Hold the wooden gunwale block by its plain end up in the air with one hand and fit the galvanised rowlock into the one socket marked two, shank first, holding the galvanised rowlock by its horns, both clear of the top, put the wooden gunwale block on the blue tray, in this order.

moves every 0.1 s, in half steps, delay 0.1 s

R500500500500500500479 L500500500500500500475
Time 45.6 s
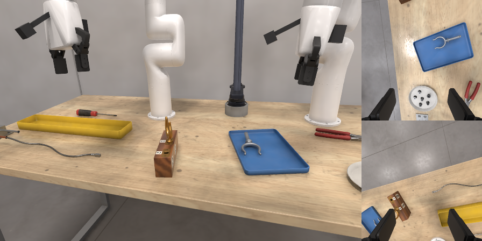C521 R425521405503599484417512554089e464451513 L566532395486599494532511594089e641452479

R509504502 L500500502500502498500
R523508502502498500500 L501500506497506497500
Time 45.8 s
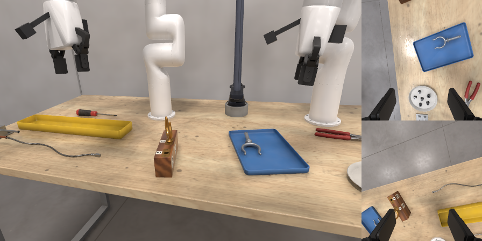C521 R425522405503599484417512554089e464451513 L566532395486599494533511594084e641452480

R549516504506494499500 L503498514495512495500
R572526507510490500500 L505500519492518494500
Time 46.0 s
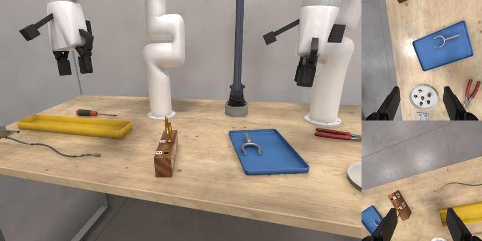C521 R429523405504599485416511553077e465451514 L566532396488599492537512592068e642452480

R589536511512488499500 L506500525489524490500
R598536511512488499500 L505500528487528489500
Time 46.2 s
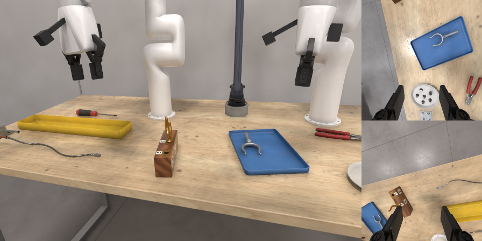C521 R439527406505599490414509550068e465451514 L567532398490599490545514588064e644453482

R599536510512490499500 L505498528487528489500
R599536510512488499500 L507500527489526488500
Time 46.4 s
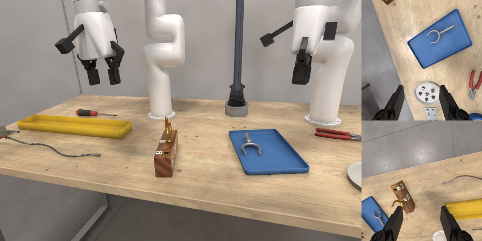C521 R446530407505600493412508548068e466451514 L567532400492599487552516584064e646453483

R602540512512488499500 L507500529489526488500
R600540512512488497500 L507500529489526490500
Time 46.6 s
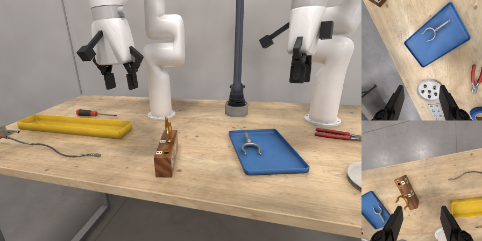C521 R459534409505600499410505543068e466451513 L568532404495598482562517577064e649454486

R602538512512488497500 L507500529489526488500
R600536512514488499500 L507498527489526488500
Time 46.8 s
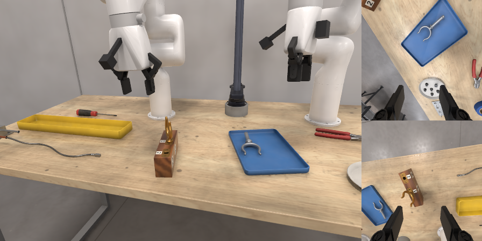C521 R470538410506600503408505540068e467450511 L569532407497598479570517570064e652456488

R598536511512488499500 L505498528489528488500
R599536510512488497500 L507500527489526490500
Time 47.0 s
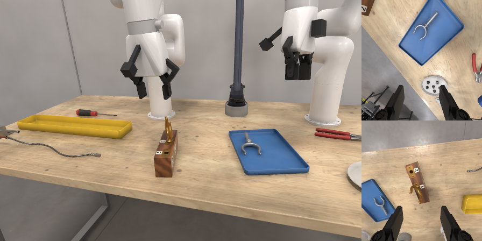C521 R477541411506600508407503537068e467450510 L569532409498597476575517564064e653456488

R599538510512488497500 L505500528487526489500
R602538512512488497500 L507500527487526489500
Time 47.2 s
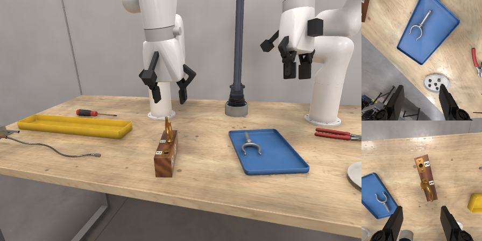C521 R490546412507599513405502532068e469451504 L570532413500596471583517553064e657458491

R599536510512488499500 L505498528489528488500
R599536510512488499500 L507498527489526490500
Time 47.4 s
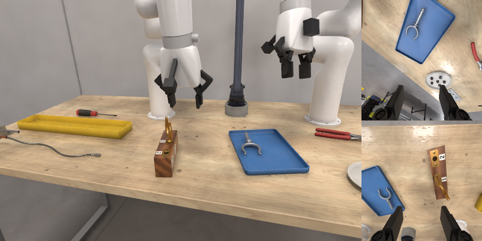C521 R501550413506598518404501528068e470452499 L571532416500594466588515544064e660460492

R599536510512488497500 L505500528489526488500
R602538512512488497500 L507500527489526488500
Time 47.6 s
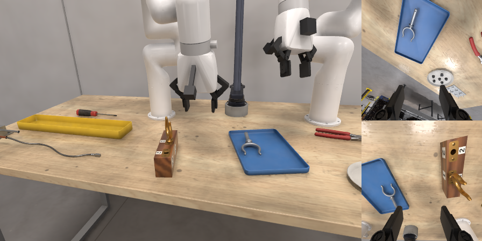C521 R511554414506597522403500524068e472453493 L571532419500593462593514535064e664462494

R602538512512488497500 L505500528489528488500
R602538512512488497500 L505498528487528489500
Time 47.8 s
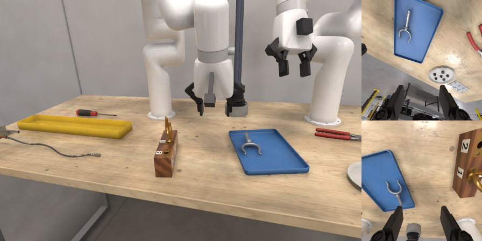C521 R522558416505596527402500519068e475455487 L572532421500591459596511525064e667464494

R598538511512488499500 L505498530489526488500
R593538510512488499500 L507498527489526490500
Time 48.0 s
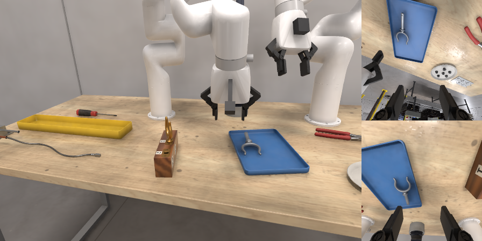C521 R529561416505595530401500516068e476456483 L572532424500589455598509517064e668466495

R579544511512488497500 L507500527489526490500
R554548511510490498500 L504500526489524490500
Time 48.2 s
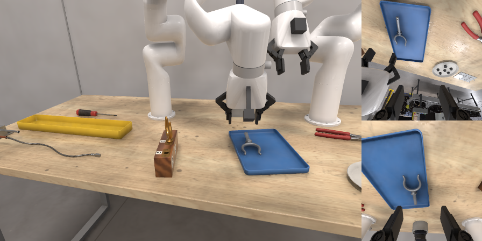C521 R539565418503594535401499511068e480460477 L573531426498588452600506507064e672468495

R531546509508492498500 L503500522491520490500
R514536507506494499500 L503500514494514493500
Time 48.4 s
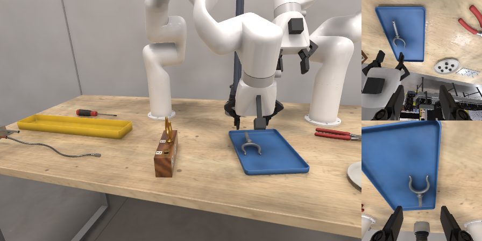C521 R544571419502592539400499507068e484465470 L573531430497585448600502497064e677472495

R502520501 L502500508497508497500
R500508502502500500500
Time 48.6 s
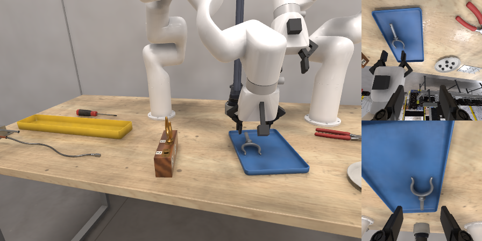C521 R545573419502591540400500506068e485466468 L574531430496585447600500494064e678473494

hold
L500500500500500500500
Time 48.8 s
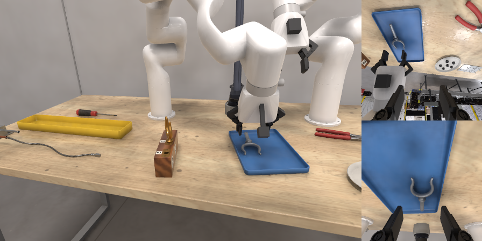C521 R545574420502591541400500506068e485467468 L574531431496585447600500493064e678473494

hold
R500504500500498500500
R500514500500496500500
R500528502500494500500
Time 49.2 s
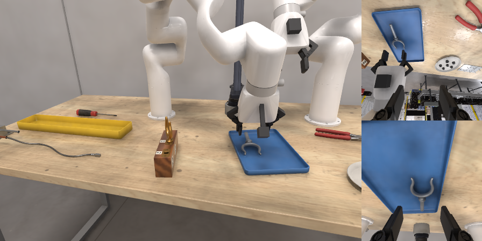C521 R545574419502591541400500505068e485467468 L574531431496585447600500493064e678473494

R501544504
R502552508498496499500
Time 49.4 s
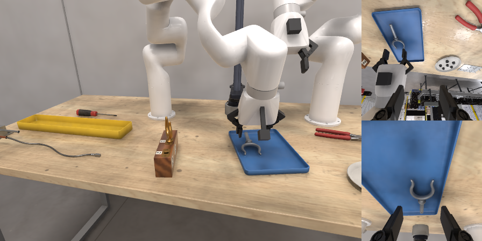C521 R545576420501591541400500504068e485468467 L574531431496585447600500493064e678473494

R500546508
R501530504
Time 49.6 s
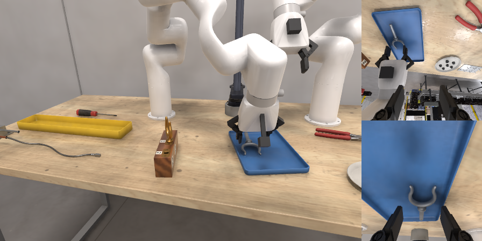C521 R545583421501592540400500502068e486470465 L574531431496585447600500493064e678473494

R499520502
R500512500500500500460
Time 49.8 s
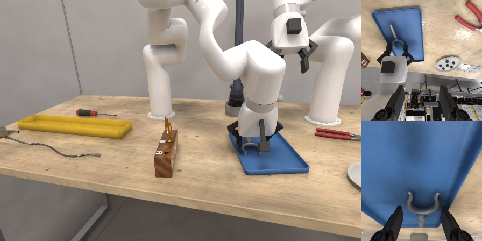C521 R545586421501592540400500502068e487470464 L574531431496585447600500494064e678473494

R500508502500500500460
R500504500500500500460
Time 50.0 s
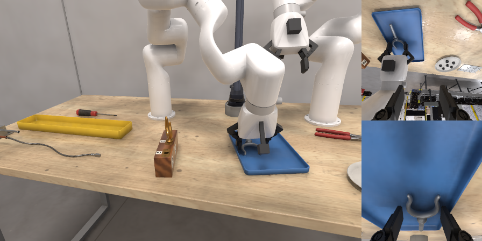C521 R545587421501592540400500502068e487471464 L574531431496585447600500494064e678473494

R500502500500500500460
R500500500500500500460
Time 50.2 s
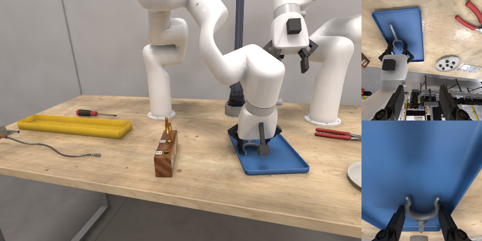C521 R545587421501592540400500502059e487471464 L574531431496585447600500494064e678473494

R500500500500500500490
R500502500500500500490
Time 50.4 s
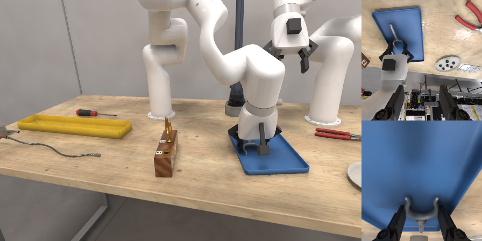C521 R545587421501592540400500502059e487471464 L574531431496585447600500494064e678473494

R500502500500500500490
hold
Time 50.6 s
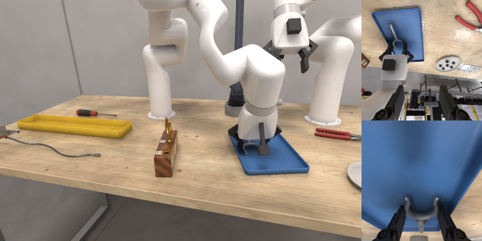C521 R545587421501592540400500502059e487471464 L574531431496585447600500494064e678473494

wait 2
R498488500
R498472499
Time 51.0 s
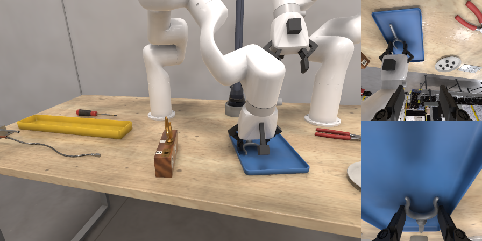C521 R545587421501592540400500502059e487471464 L574531431496585447600500493064e678473494

R498452492495498495500
R495444487492492492500
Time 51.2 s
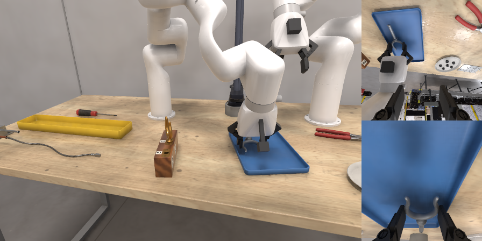C521 R545584421501592540400501502059e486470465 L574531431496585447600500493064e678473494

R487448481484486485500
R483456473481482482500
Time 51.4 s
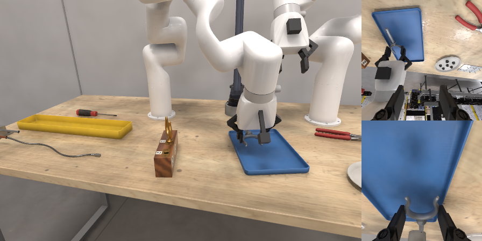C521 R543577419504594534400506496059e483465470 L574531431496585447600500493064e678473494

R480464470478480479500
R480466468476480477500
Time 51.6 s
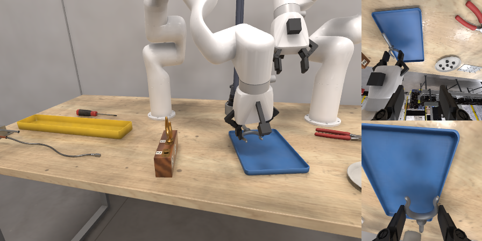C521 R541573416509596527401513489059e480462474 L574531431496585447600500493064e678473494

R480464468473480476500
R480464468473480476500
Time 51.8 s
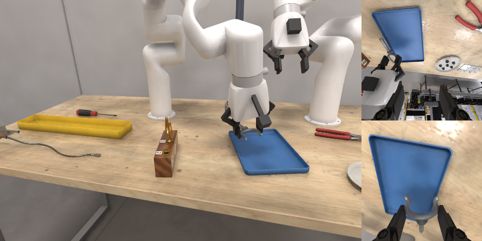C521 R539569412516597519404520479059e478459478 L574531431496585447600500493064e678473494

R477466467476480477500
R479466466476478477500 L498500500
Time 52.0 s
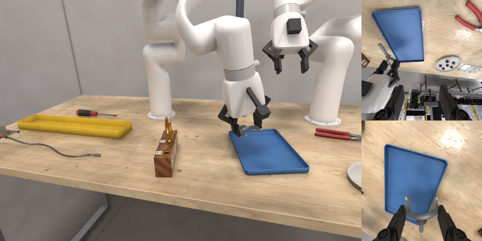C521 R538567410521597513407524473059e476458480 L574531431496585447600500493064e678473494

R479464466476478477500 L486504501
R480464468473480476500 L467508500
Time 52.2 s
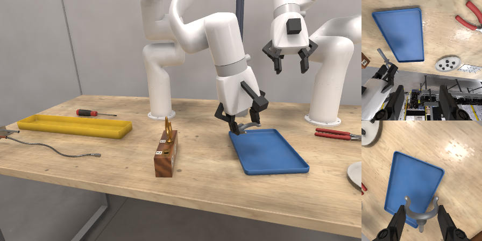C521 R535562405530595505413530461059e474455485 L573532431496585447600500493064e677472494

R480464468473480476500 L440516501
R480466468474478478500 L418522502
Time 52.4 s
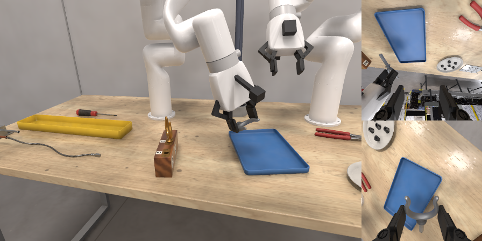C521 R533558402538592498419533451059e472454489 L567533431497585447600500494064e671466492

R480466468476478477500 L406526503
R480464470476480477500 L399526501
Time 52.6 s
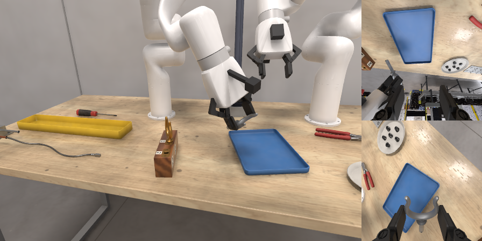C521 R532556400544590495424534444059e472454490 L560535431497585447600500494064e665463491

R478462468474480478500 L397528501
R480464470474478478500 L395528501
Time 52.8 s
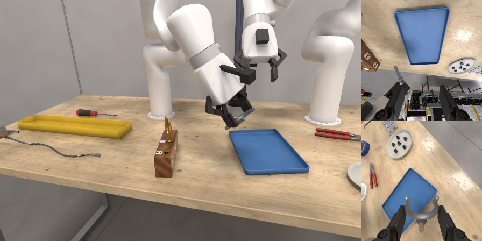C521 R529551396554584489433534434059e470453492 L547539431497585447600499494064e647454486

R480464468475478475500 L395528501
R479464466475478475500 L395528501
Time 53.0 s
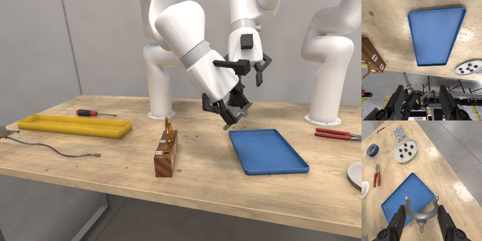C521 R527548393559579487440533428059e470453492 L539541431497585447600499494064e641452484

R480464468476478477500 L396528503
R480464470474480478500 L395526501
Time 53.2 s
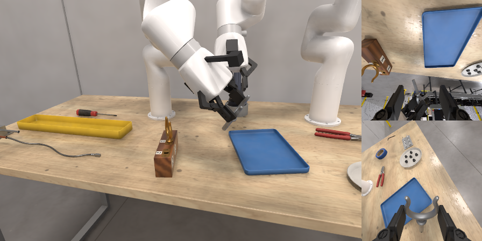C521 R525545390567573485448531420059e469453491 L528544431497585447600499494064e629451479

R480464470474480478500 L397528501
R478466470475478475500 L393528500
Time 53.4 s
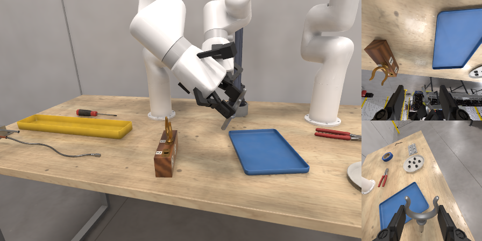C521 R523541387574565484457527414059e468453490 L517547431497585447600500494064e618451475

R478464468475478475500 L397528501
R478462470475478475500 L397526501
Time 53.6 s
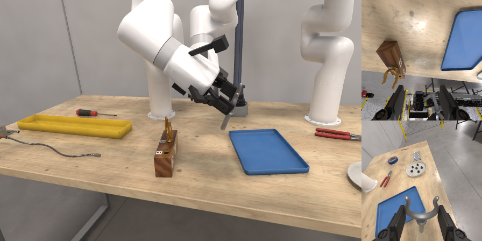C521 R520536383582555484468521408059e465455487 L504550431497585447600500494064e603455468

R481462472474478478500 L398530503
R476464469476478477500 L403532501e416548486
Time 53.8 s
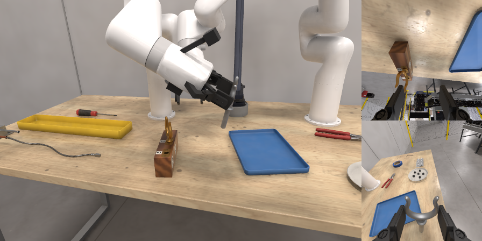C521 R518533380587547486477514404059e462456483 L493553431497585447600500494064e593460465

R480466470476478477500 L425538496
R481470474478480479500 L449542492
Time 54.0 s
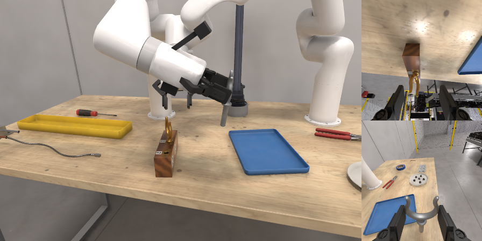C521 R517530377590541489483509402059e461457481 L486556431497585447600500494064e589463464

R485474481483486482500 L474538488
R491482488489490488500 L489526490
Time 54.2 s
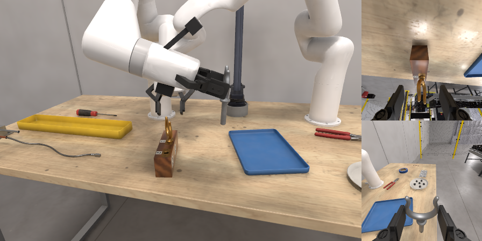C521 R515527375594534492490502401059e458459477 L482561430497585447600499494064e583467464

R495492495 L499512496
R500496498498498499500
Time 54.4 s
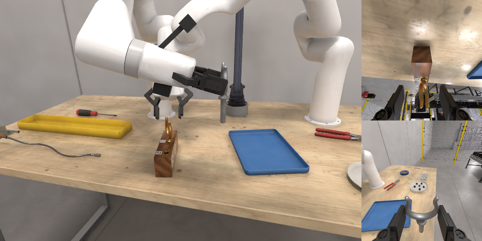C521 R514525374595530493493500400059e456461475 L481563429497585447600500494064e581468463

hold
hold
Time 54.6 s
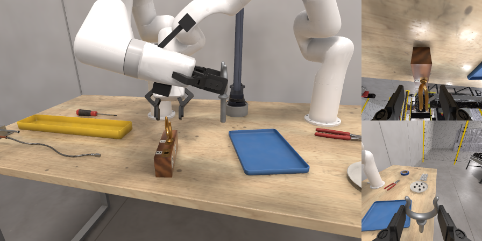C521 R514525374595530493493499400059e456461474 L482563429497585447600500494064e581468463

L500500500
hold
L500502500
L499514496
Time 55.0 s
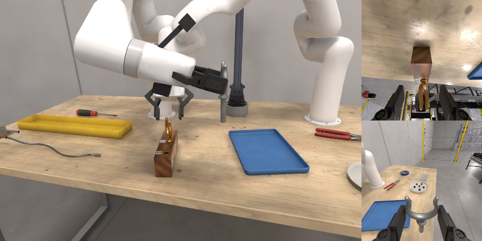C521 R514525374595530493493499400059e456461474 L482563429496585447600500494064e581468463

R500500500 L500530492
L500550485
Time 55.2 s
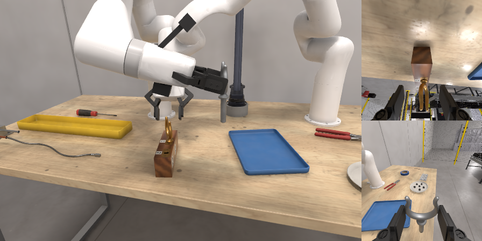C521 R514525374595530493493499400059e456461474 L481565429496585447600500493064e580469462

L498562482
L499568480500502500500
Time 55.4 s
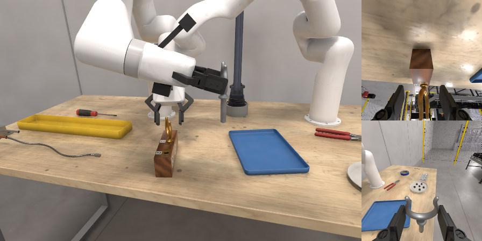C521 R514525374595530493493499400059e456461474 L481571427497585447600500494064e577472461

L499566480
R500500500500500498500 L498552482
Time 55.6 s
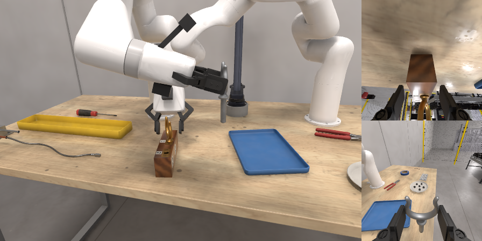C521 R514525374595530493493499400059e456461474 L481578425497585447600500493064e575475460

L499542488
L498522490
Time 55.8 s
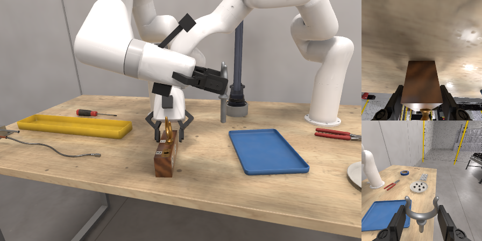C521 R514525374595530493493499400059e456461474 L481582424497585447600499493064e574476459

L499514496500500500460
L500510498500500500460
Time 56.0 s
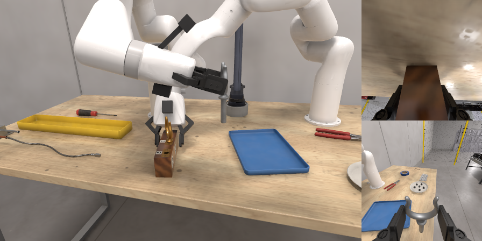C521 R514525374595529493493499400059e456461474 L481585423496585447600500493064e573478459

L500504500500500500460
L500502500500500500460
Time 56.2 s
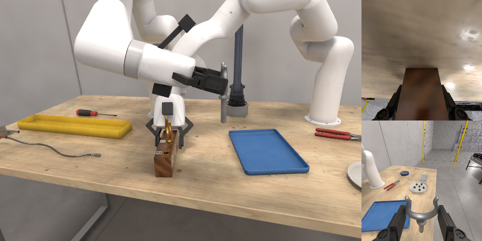C521 R514525374595529493493499400059e456461474 L481586423497585447600500493058e572478459

L500500500500500500460
L500500500500500500490
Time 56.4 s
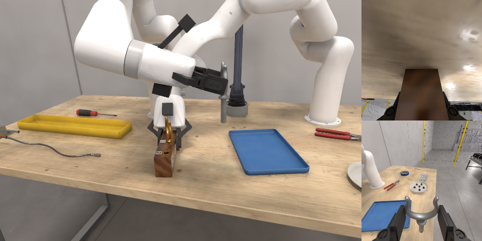C521 R514525374595529493493499400059e456461474 L481586423497585447600500493045e572478459

L500500500500500500490
L500500500500500500490
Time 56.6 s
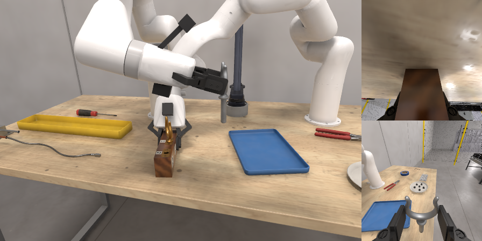C521 R514525374595529493493499400059e456461474 L481586423496585447600500493045e572478459

hold
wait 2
R503498503 L500490500
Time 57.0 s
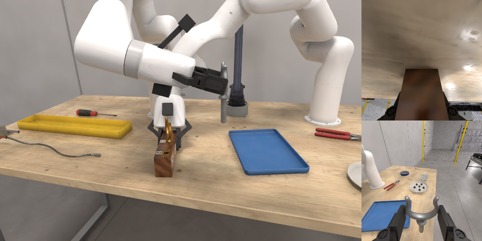C521 R514525374595529493493499400059e456461474 L481586423496585447600500493045e572478459

R504498509 L500478500
R508500516 L498456499
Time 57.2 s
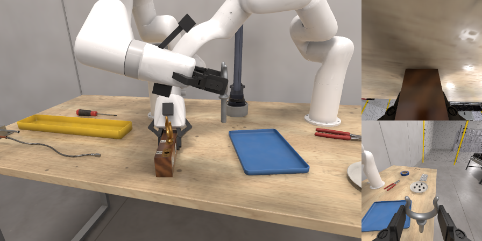C521 R514525374595529493493499400059e456461474 L482586423497585447600499493045e573478459

R511500520 L498438499
R515500525 L512432499498502500500
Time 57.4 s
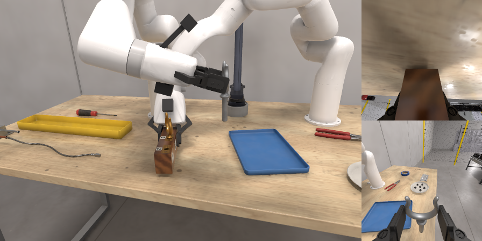C521 R515525376595529493493499400059e456460475 L481581423496585448600500493045e574476459

R515498527 L530444497498506500500
R513500528 L551458491498510500500
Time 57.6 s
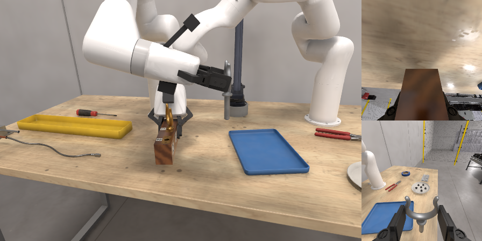C521 R517525379595529493493499400059e458458478 L484574422495585448600500491045e580471459

R513498526 L570470491500512500500
R513500528 L583478487500514500500
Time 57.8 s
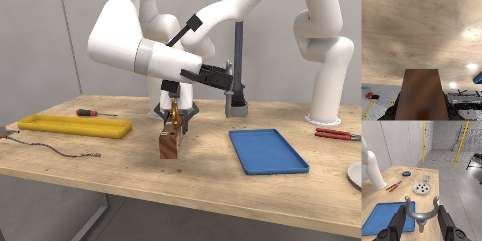C521 R518525382595529493493499400059e459457481 L491571421493585448599500486045e586465460

R515500527 L587478486498516500500
R515500527 L589480486498516499500
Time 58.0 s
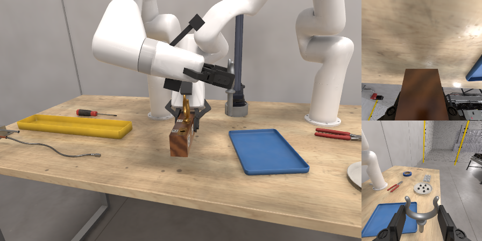C521 R520525385595529493493499400059e460456483 L500569420489585449598501480045e594460461

R515498527 L590480488498516499500
R513502526 L588480488500516500500
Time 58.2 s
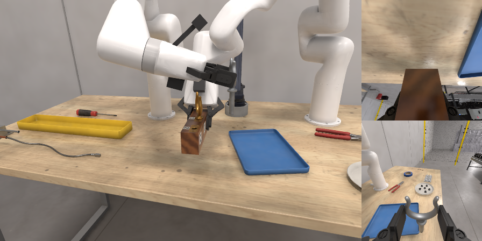C521 R521525388595529493493499400059e461455485 L509567419487585449597500474045e602456463

R509504520 L588480488500516500500
R507506513 L587480486498516500500
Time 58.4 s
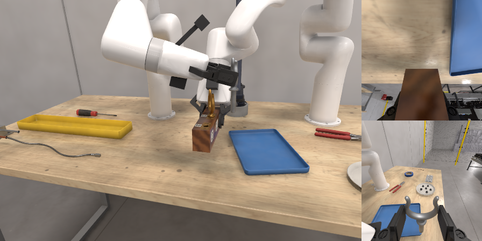C521 R522525389595529493493499400059e462455486 L516566418484585450595501470045e606455465

R504510507 L583482487498514500500
R501512504 L567484489498512500500
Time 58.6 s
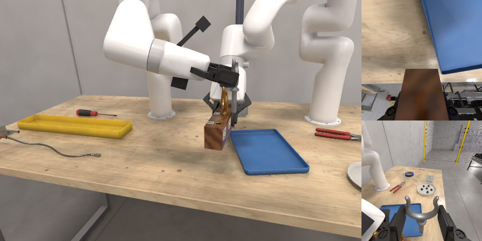C521 R523526391595529493493499400059e462455487 L527564417480585451593501463045e617451470

R500512500 L549488492500508498500
R500508498 L528492495
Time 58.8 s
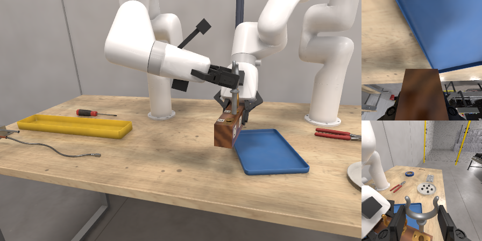C521 R523527391595529493493499400059e462455487 L532563416479585452592500460045e620451472

R500506500 L510494498498502500500
hold
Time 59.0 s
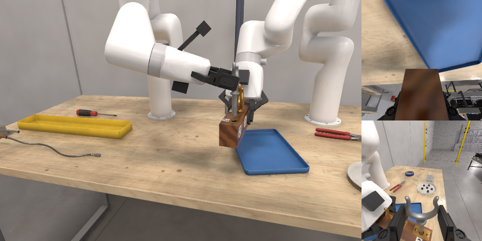C521 R523528391595529493493499400059e462455486 L534563416479585452591500459045e623451473

hold
hold
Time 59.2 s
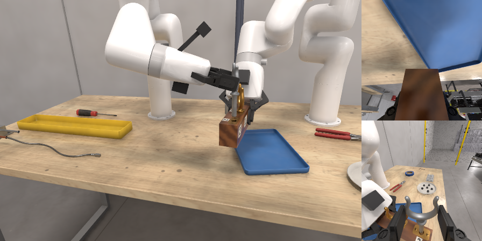C521 R523529391595529493493499400059e462455486 L534563415479585452591500459045e623451473

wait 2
R500502498
R500506498502500500500
R500510498 L500496500496500501500
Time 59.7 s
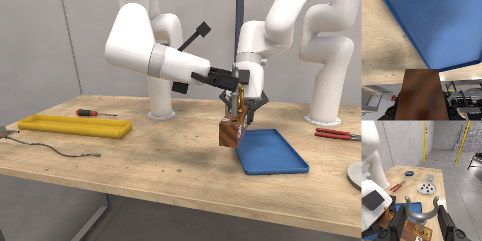C521 R523529391595529493493499400059e462455486 L534563415479585452591500459045e623451473

R500510500
R500512500
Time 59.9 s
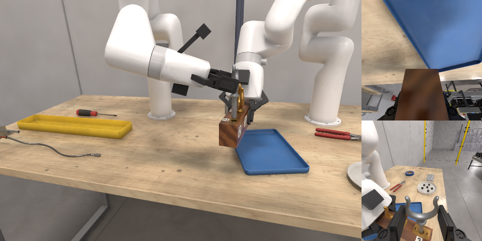C521 R523530391595529494493500400059e461455485 L534563415479585452591500459045e623451473

R500512500
R500512500
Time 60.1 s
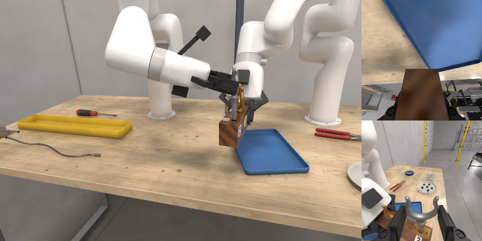C521 R523531390595529494493500400059e461456484 L534563415478585451591500459045e623451473

R500510500
R500510500
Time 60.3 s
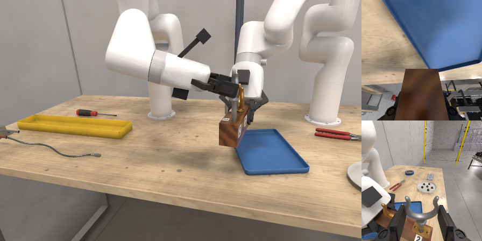C521 R523533390595529494493500400059e461456483 L534563415479585451591500459045e623451473

R500512500
R500512500
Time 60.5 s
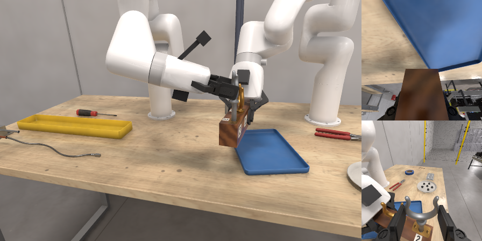C521 R523534390595529494493500400059e460456483 L534563415479585451591500459045e623451473

R500512500
R500510500
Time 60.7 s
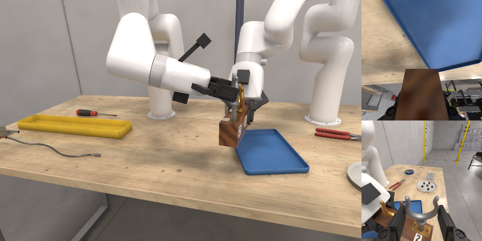C521 R523535390595529494493500400059e460456482 L534563415479585451591500459045e623451473

R500510500
R500510500
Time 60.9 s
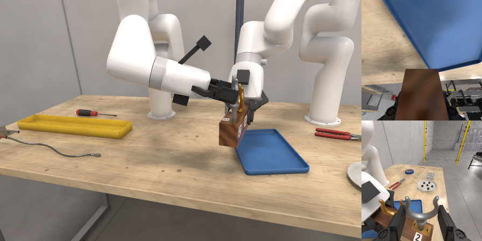C521 R523536391595529494493500400059e460457481 L534563415479585451591500459045e623451473

R500512500
R500512500
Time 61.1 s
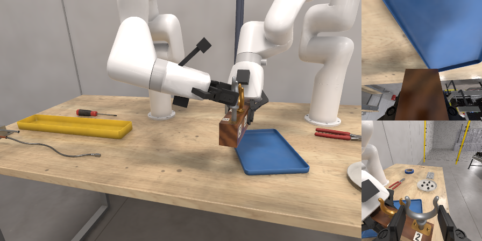C521 R523537390595529494493500400059e460457481 L534563415479585451591500459045e623451473

R500510502
R500510502
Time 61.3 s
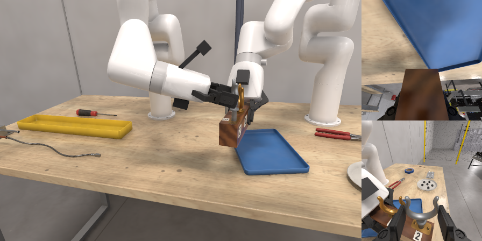C521 R523538391595529494493500400059e460457480 L534563415479585451591500459045e623451473

R500510500
R500512500
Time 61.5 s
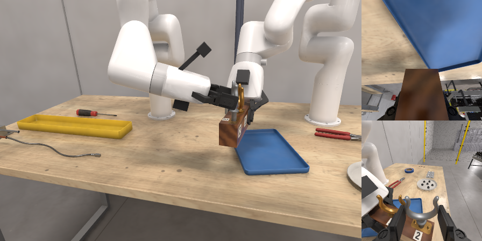C521 R523539391595529494493500400059e460458480 L534563416478585451591500459045e623451473

R500510500
R500510500
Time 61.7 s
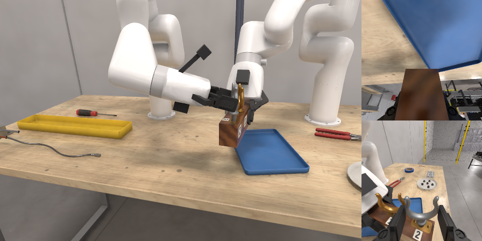C521 R523541391595529494493500400059e459458479 L534563416479585451591500459045e623451473

R500512500
R500512500
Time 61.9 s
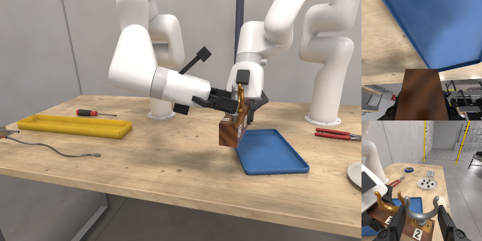C521 R523542391595529494493500400059e459458478 L534563415479585451591500459045e623451473

R500512500
R502510501
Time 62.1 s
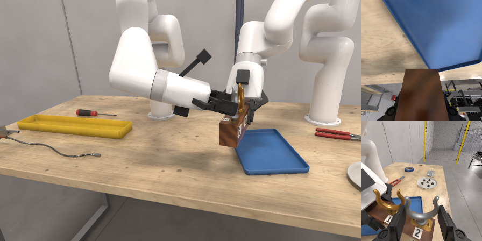C521 R523543391595529494493500400059e459459478 L534563415479585451591500459045e623451473

R502510501
R500508502502500500500
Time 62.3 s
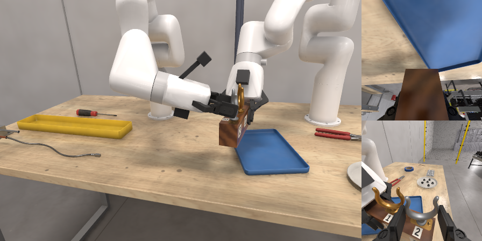C521 R523544391595529493493500400059e459459477 L534563415479585451591500459045e623451473

hold
R500502500
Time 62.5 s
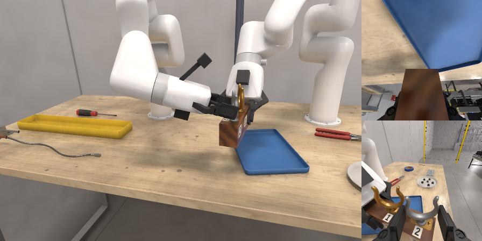C521 R523545391595529493493500400059e458459476 L534563416479585452591500459045e622451473

hold
hold
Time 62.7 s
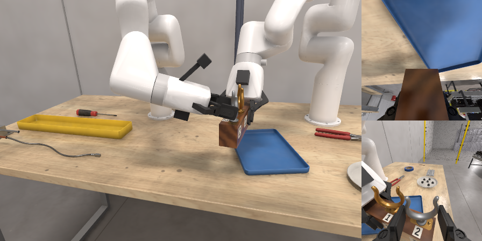C521 R523545391595529493493500400059e458459476 L534563416479585452591500459045e622451473

R500500502500500500515
hold
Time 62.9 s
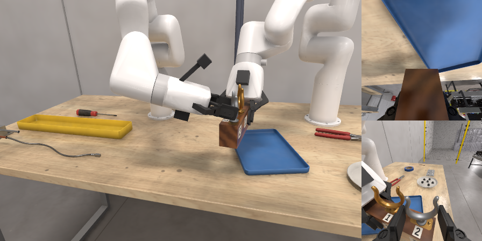C521 R523545391595529493493500400059e458459476 L534563416479585452591500459045e622451473

hold
hold
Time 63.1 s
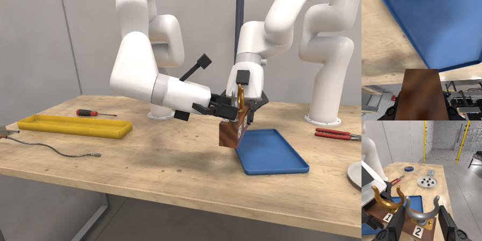C521 R523546391595529494493500400065e458459476 L534563415479585452591500459045e622451473

R500500498
hold
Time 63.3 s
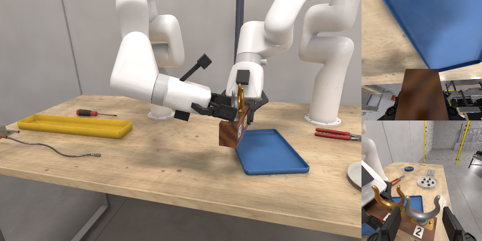C521 R523546391595529494493500400074e458459476 L534563415479585452591500459045e623451473

hold
R496498501
R492496500
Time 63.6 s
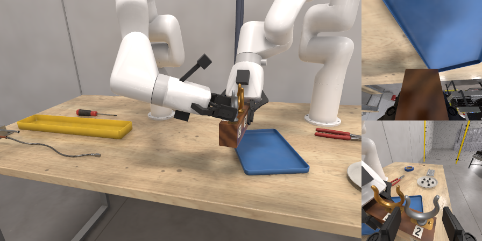C521 R523546391595529494493500400074e458459476 L534563415479585452591500459045e622451473

R482494500 L508500506499494502500
R478494501 L518508514497488503500
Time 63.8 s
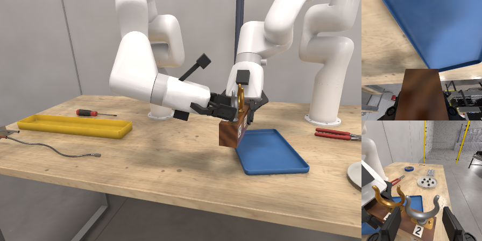C521 R522545391595529494493500400074e458459477 L534563415479585452591500459045e622451473

R473492500 L535522526496480501500
R474492502 L549534537496472501500
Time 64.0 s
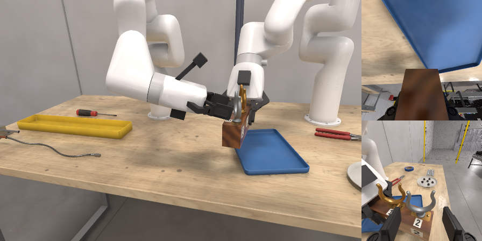C521 R520544391595529493493500400074e458459478 L536564417481585450594500465045e623451474

R471490501 L556544542498468500500
R470490503500500500515 L554546542496468501500
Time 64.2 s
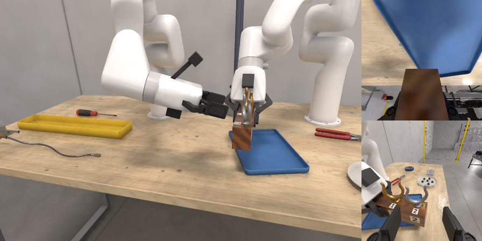C521 R518544391595529493493500400074e457459478 L541568420485585449596500473045e623451475

R466488504 L549546537496472501500
R467488506 L539546533498478499500
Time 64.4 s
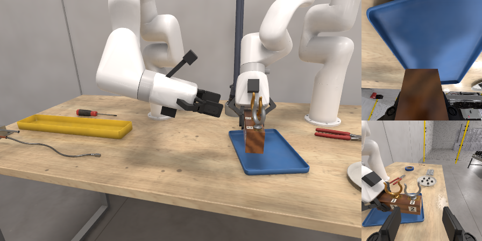C521 R513542392595529493493500400074e457458480 L547574425492584447599501487045e622451475

R465486507 L531542523498482499500
R463486509 L523538519498486499500
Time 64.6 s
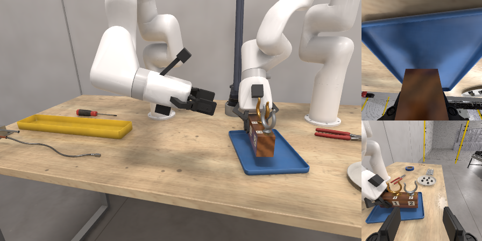C521 R511541392595529493493500400078e457458480 L550578428496584446600501493045e621451474

R463486507 L515528511498492500500
R469486508 L506518507
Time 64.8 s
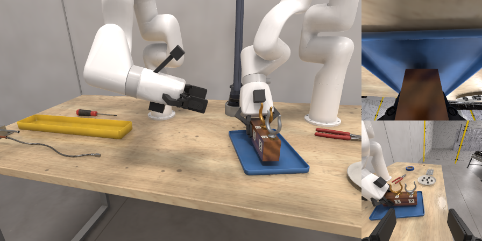C521 R506540393595529493493500400089e456457482 L553583430500584446600500499045e617451472

R474488504 L502510501
R482492502 L500504502498498499500
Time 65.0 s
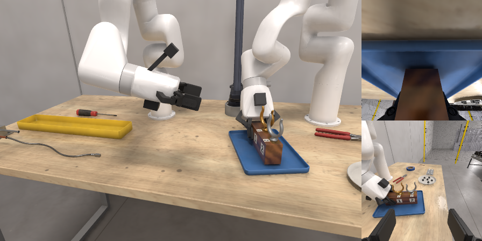C521 R504539394595529493493500400089e456457483 L554584430499584446600501500045e616452471

hold
L500498502496500501500
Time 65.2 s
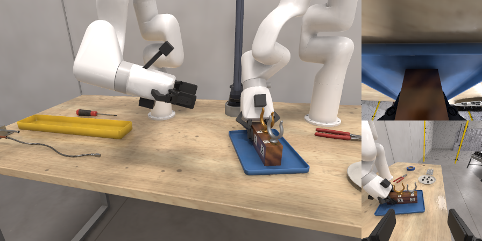C521 R502538394595529493493500400089e456457483 L554585430500585447600500500045e615452471

R500500500
hold
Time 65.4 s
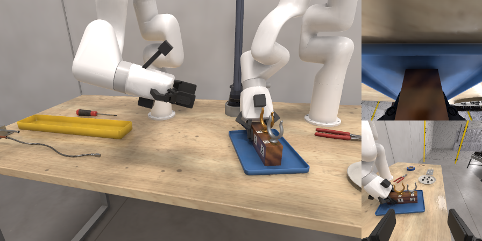C521 R501537394595529493493500400089e456457483 L554585431500585447600500500045e615452471

hold
L500496500498500500500
hold
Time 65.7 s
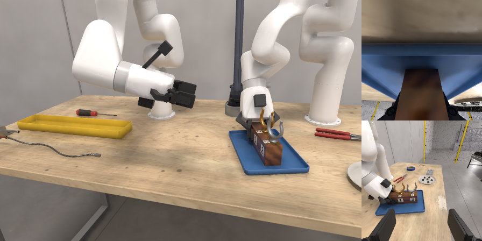C521 R501538394595529493493500400089e456457483 L554585431500585447600500500045e615452471

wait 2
L498500500500500500519
hold
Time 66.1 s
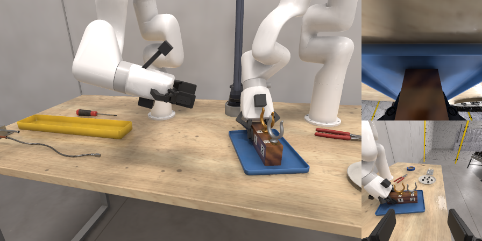C521 R501538394595529493493500400089e456457483 L554585431500585447600501500045e615452471

L500500500
hold
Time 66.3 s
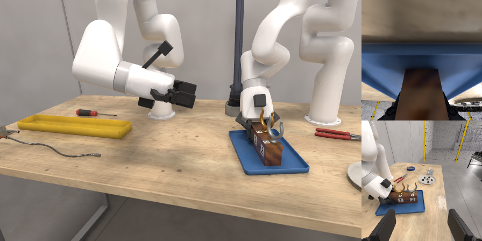C521 R501538394595529493493500400089e456457483 L553585431500585447600501500048e615452471

hold
hold
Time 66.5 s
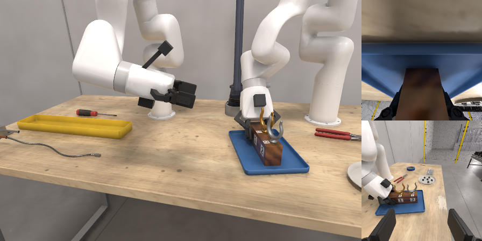C521 R501538394595529493493500400089e456457483 L554585430500585447600501500059e615452471

L500496502
L501486506498500499500
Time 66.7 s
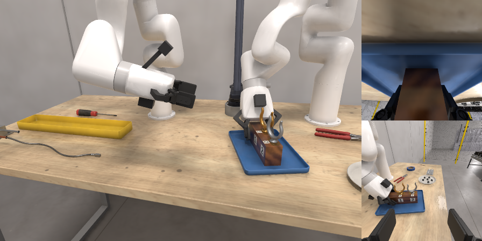C521 R501538394595529493493500400089e456457483 L554585430500585447600501500064e615452471

L500470510
L502450516
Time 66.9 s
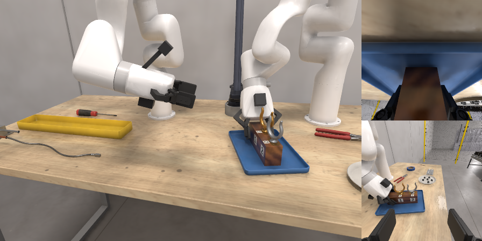C521 R501538394595529493493500400089e456457483 L554584431500584446600501500064e616451472

L501430520
L498416525
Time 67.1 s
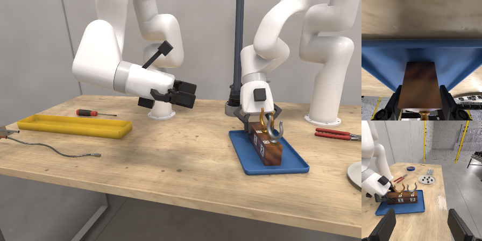C521 R501538394595529493493500400089e456457483 L554579432500584446600500500064e622451476

L500412525500500500525
L500408523
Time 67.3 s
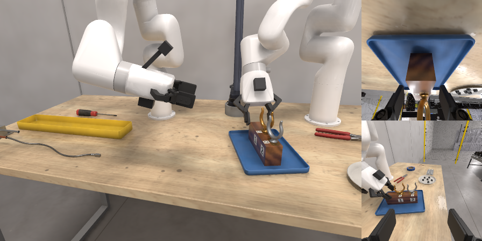C521 R501538394595529493493500400089e456457483 L554571435500584446600500500064e631451482

L502418518501498498500
L499436513
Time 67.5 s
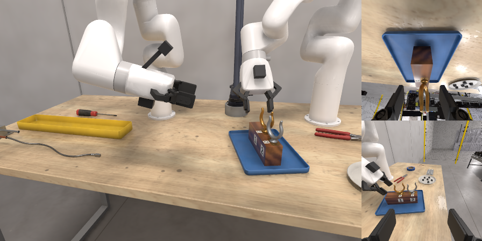C521 R501538394595529493493500400089e456457483 L554561437499584446600501500064e641452486

L500460508
hold
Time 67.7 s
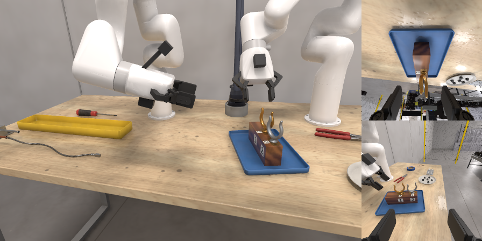C521 R501538394595529493493500400089e456457483 L554554439499584446600501500074e647454488

L500494500
hold
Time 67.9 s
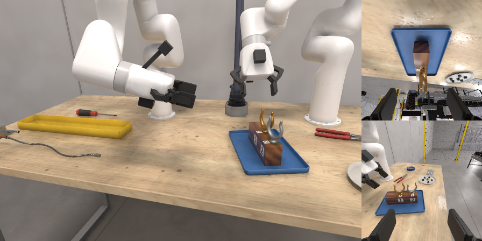C521 R501538394595529493493500400089e456457483 L554552439500584446600500500089e648454488

hold
hold
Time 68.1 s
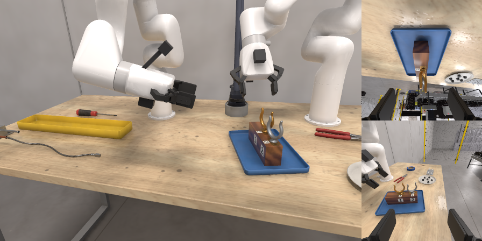C521 R501538394595529493493500400089e456457483 L554552439500584446600500500089e648454488

hold
hold
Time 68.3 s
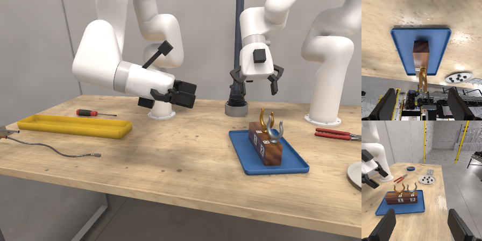C521 R501538394595529493493500400089e456457483 L554552439500584446600500501089e648454488

hold
hold
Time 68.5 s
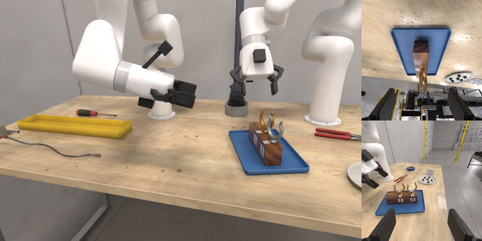C521 R501538394595529493493500400089e456457483 L554552439500584446600500501089e648454488

hold
hold
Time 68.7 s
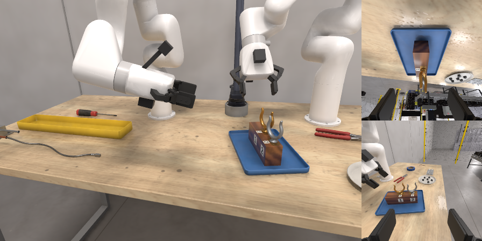C521 R501538394595529493493500400089e456457483 L554552439500584446600500501089e648454488

hold
hold
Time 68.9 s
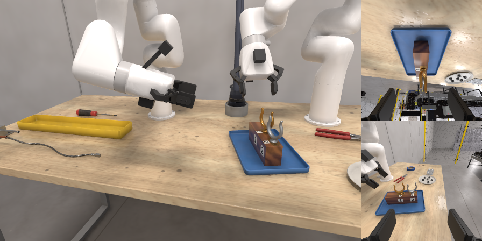C521 R501538394595529493493500400089e456457483 L554552439500584446600500501089e648454488

done
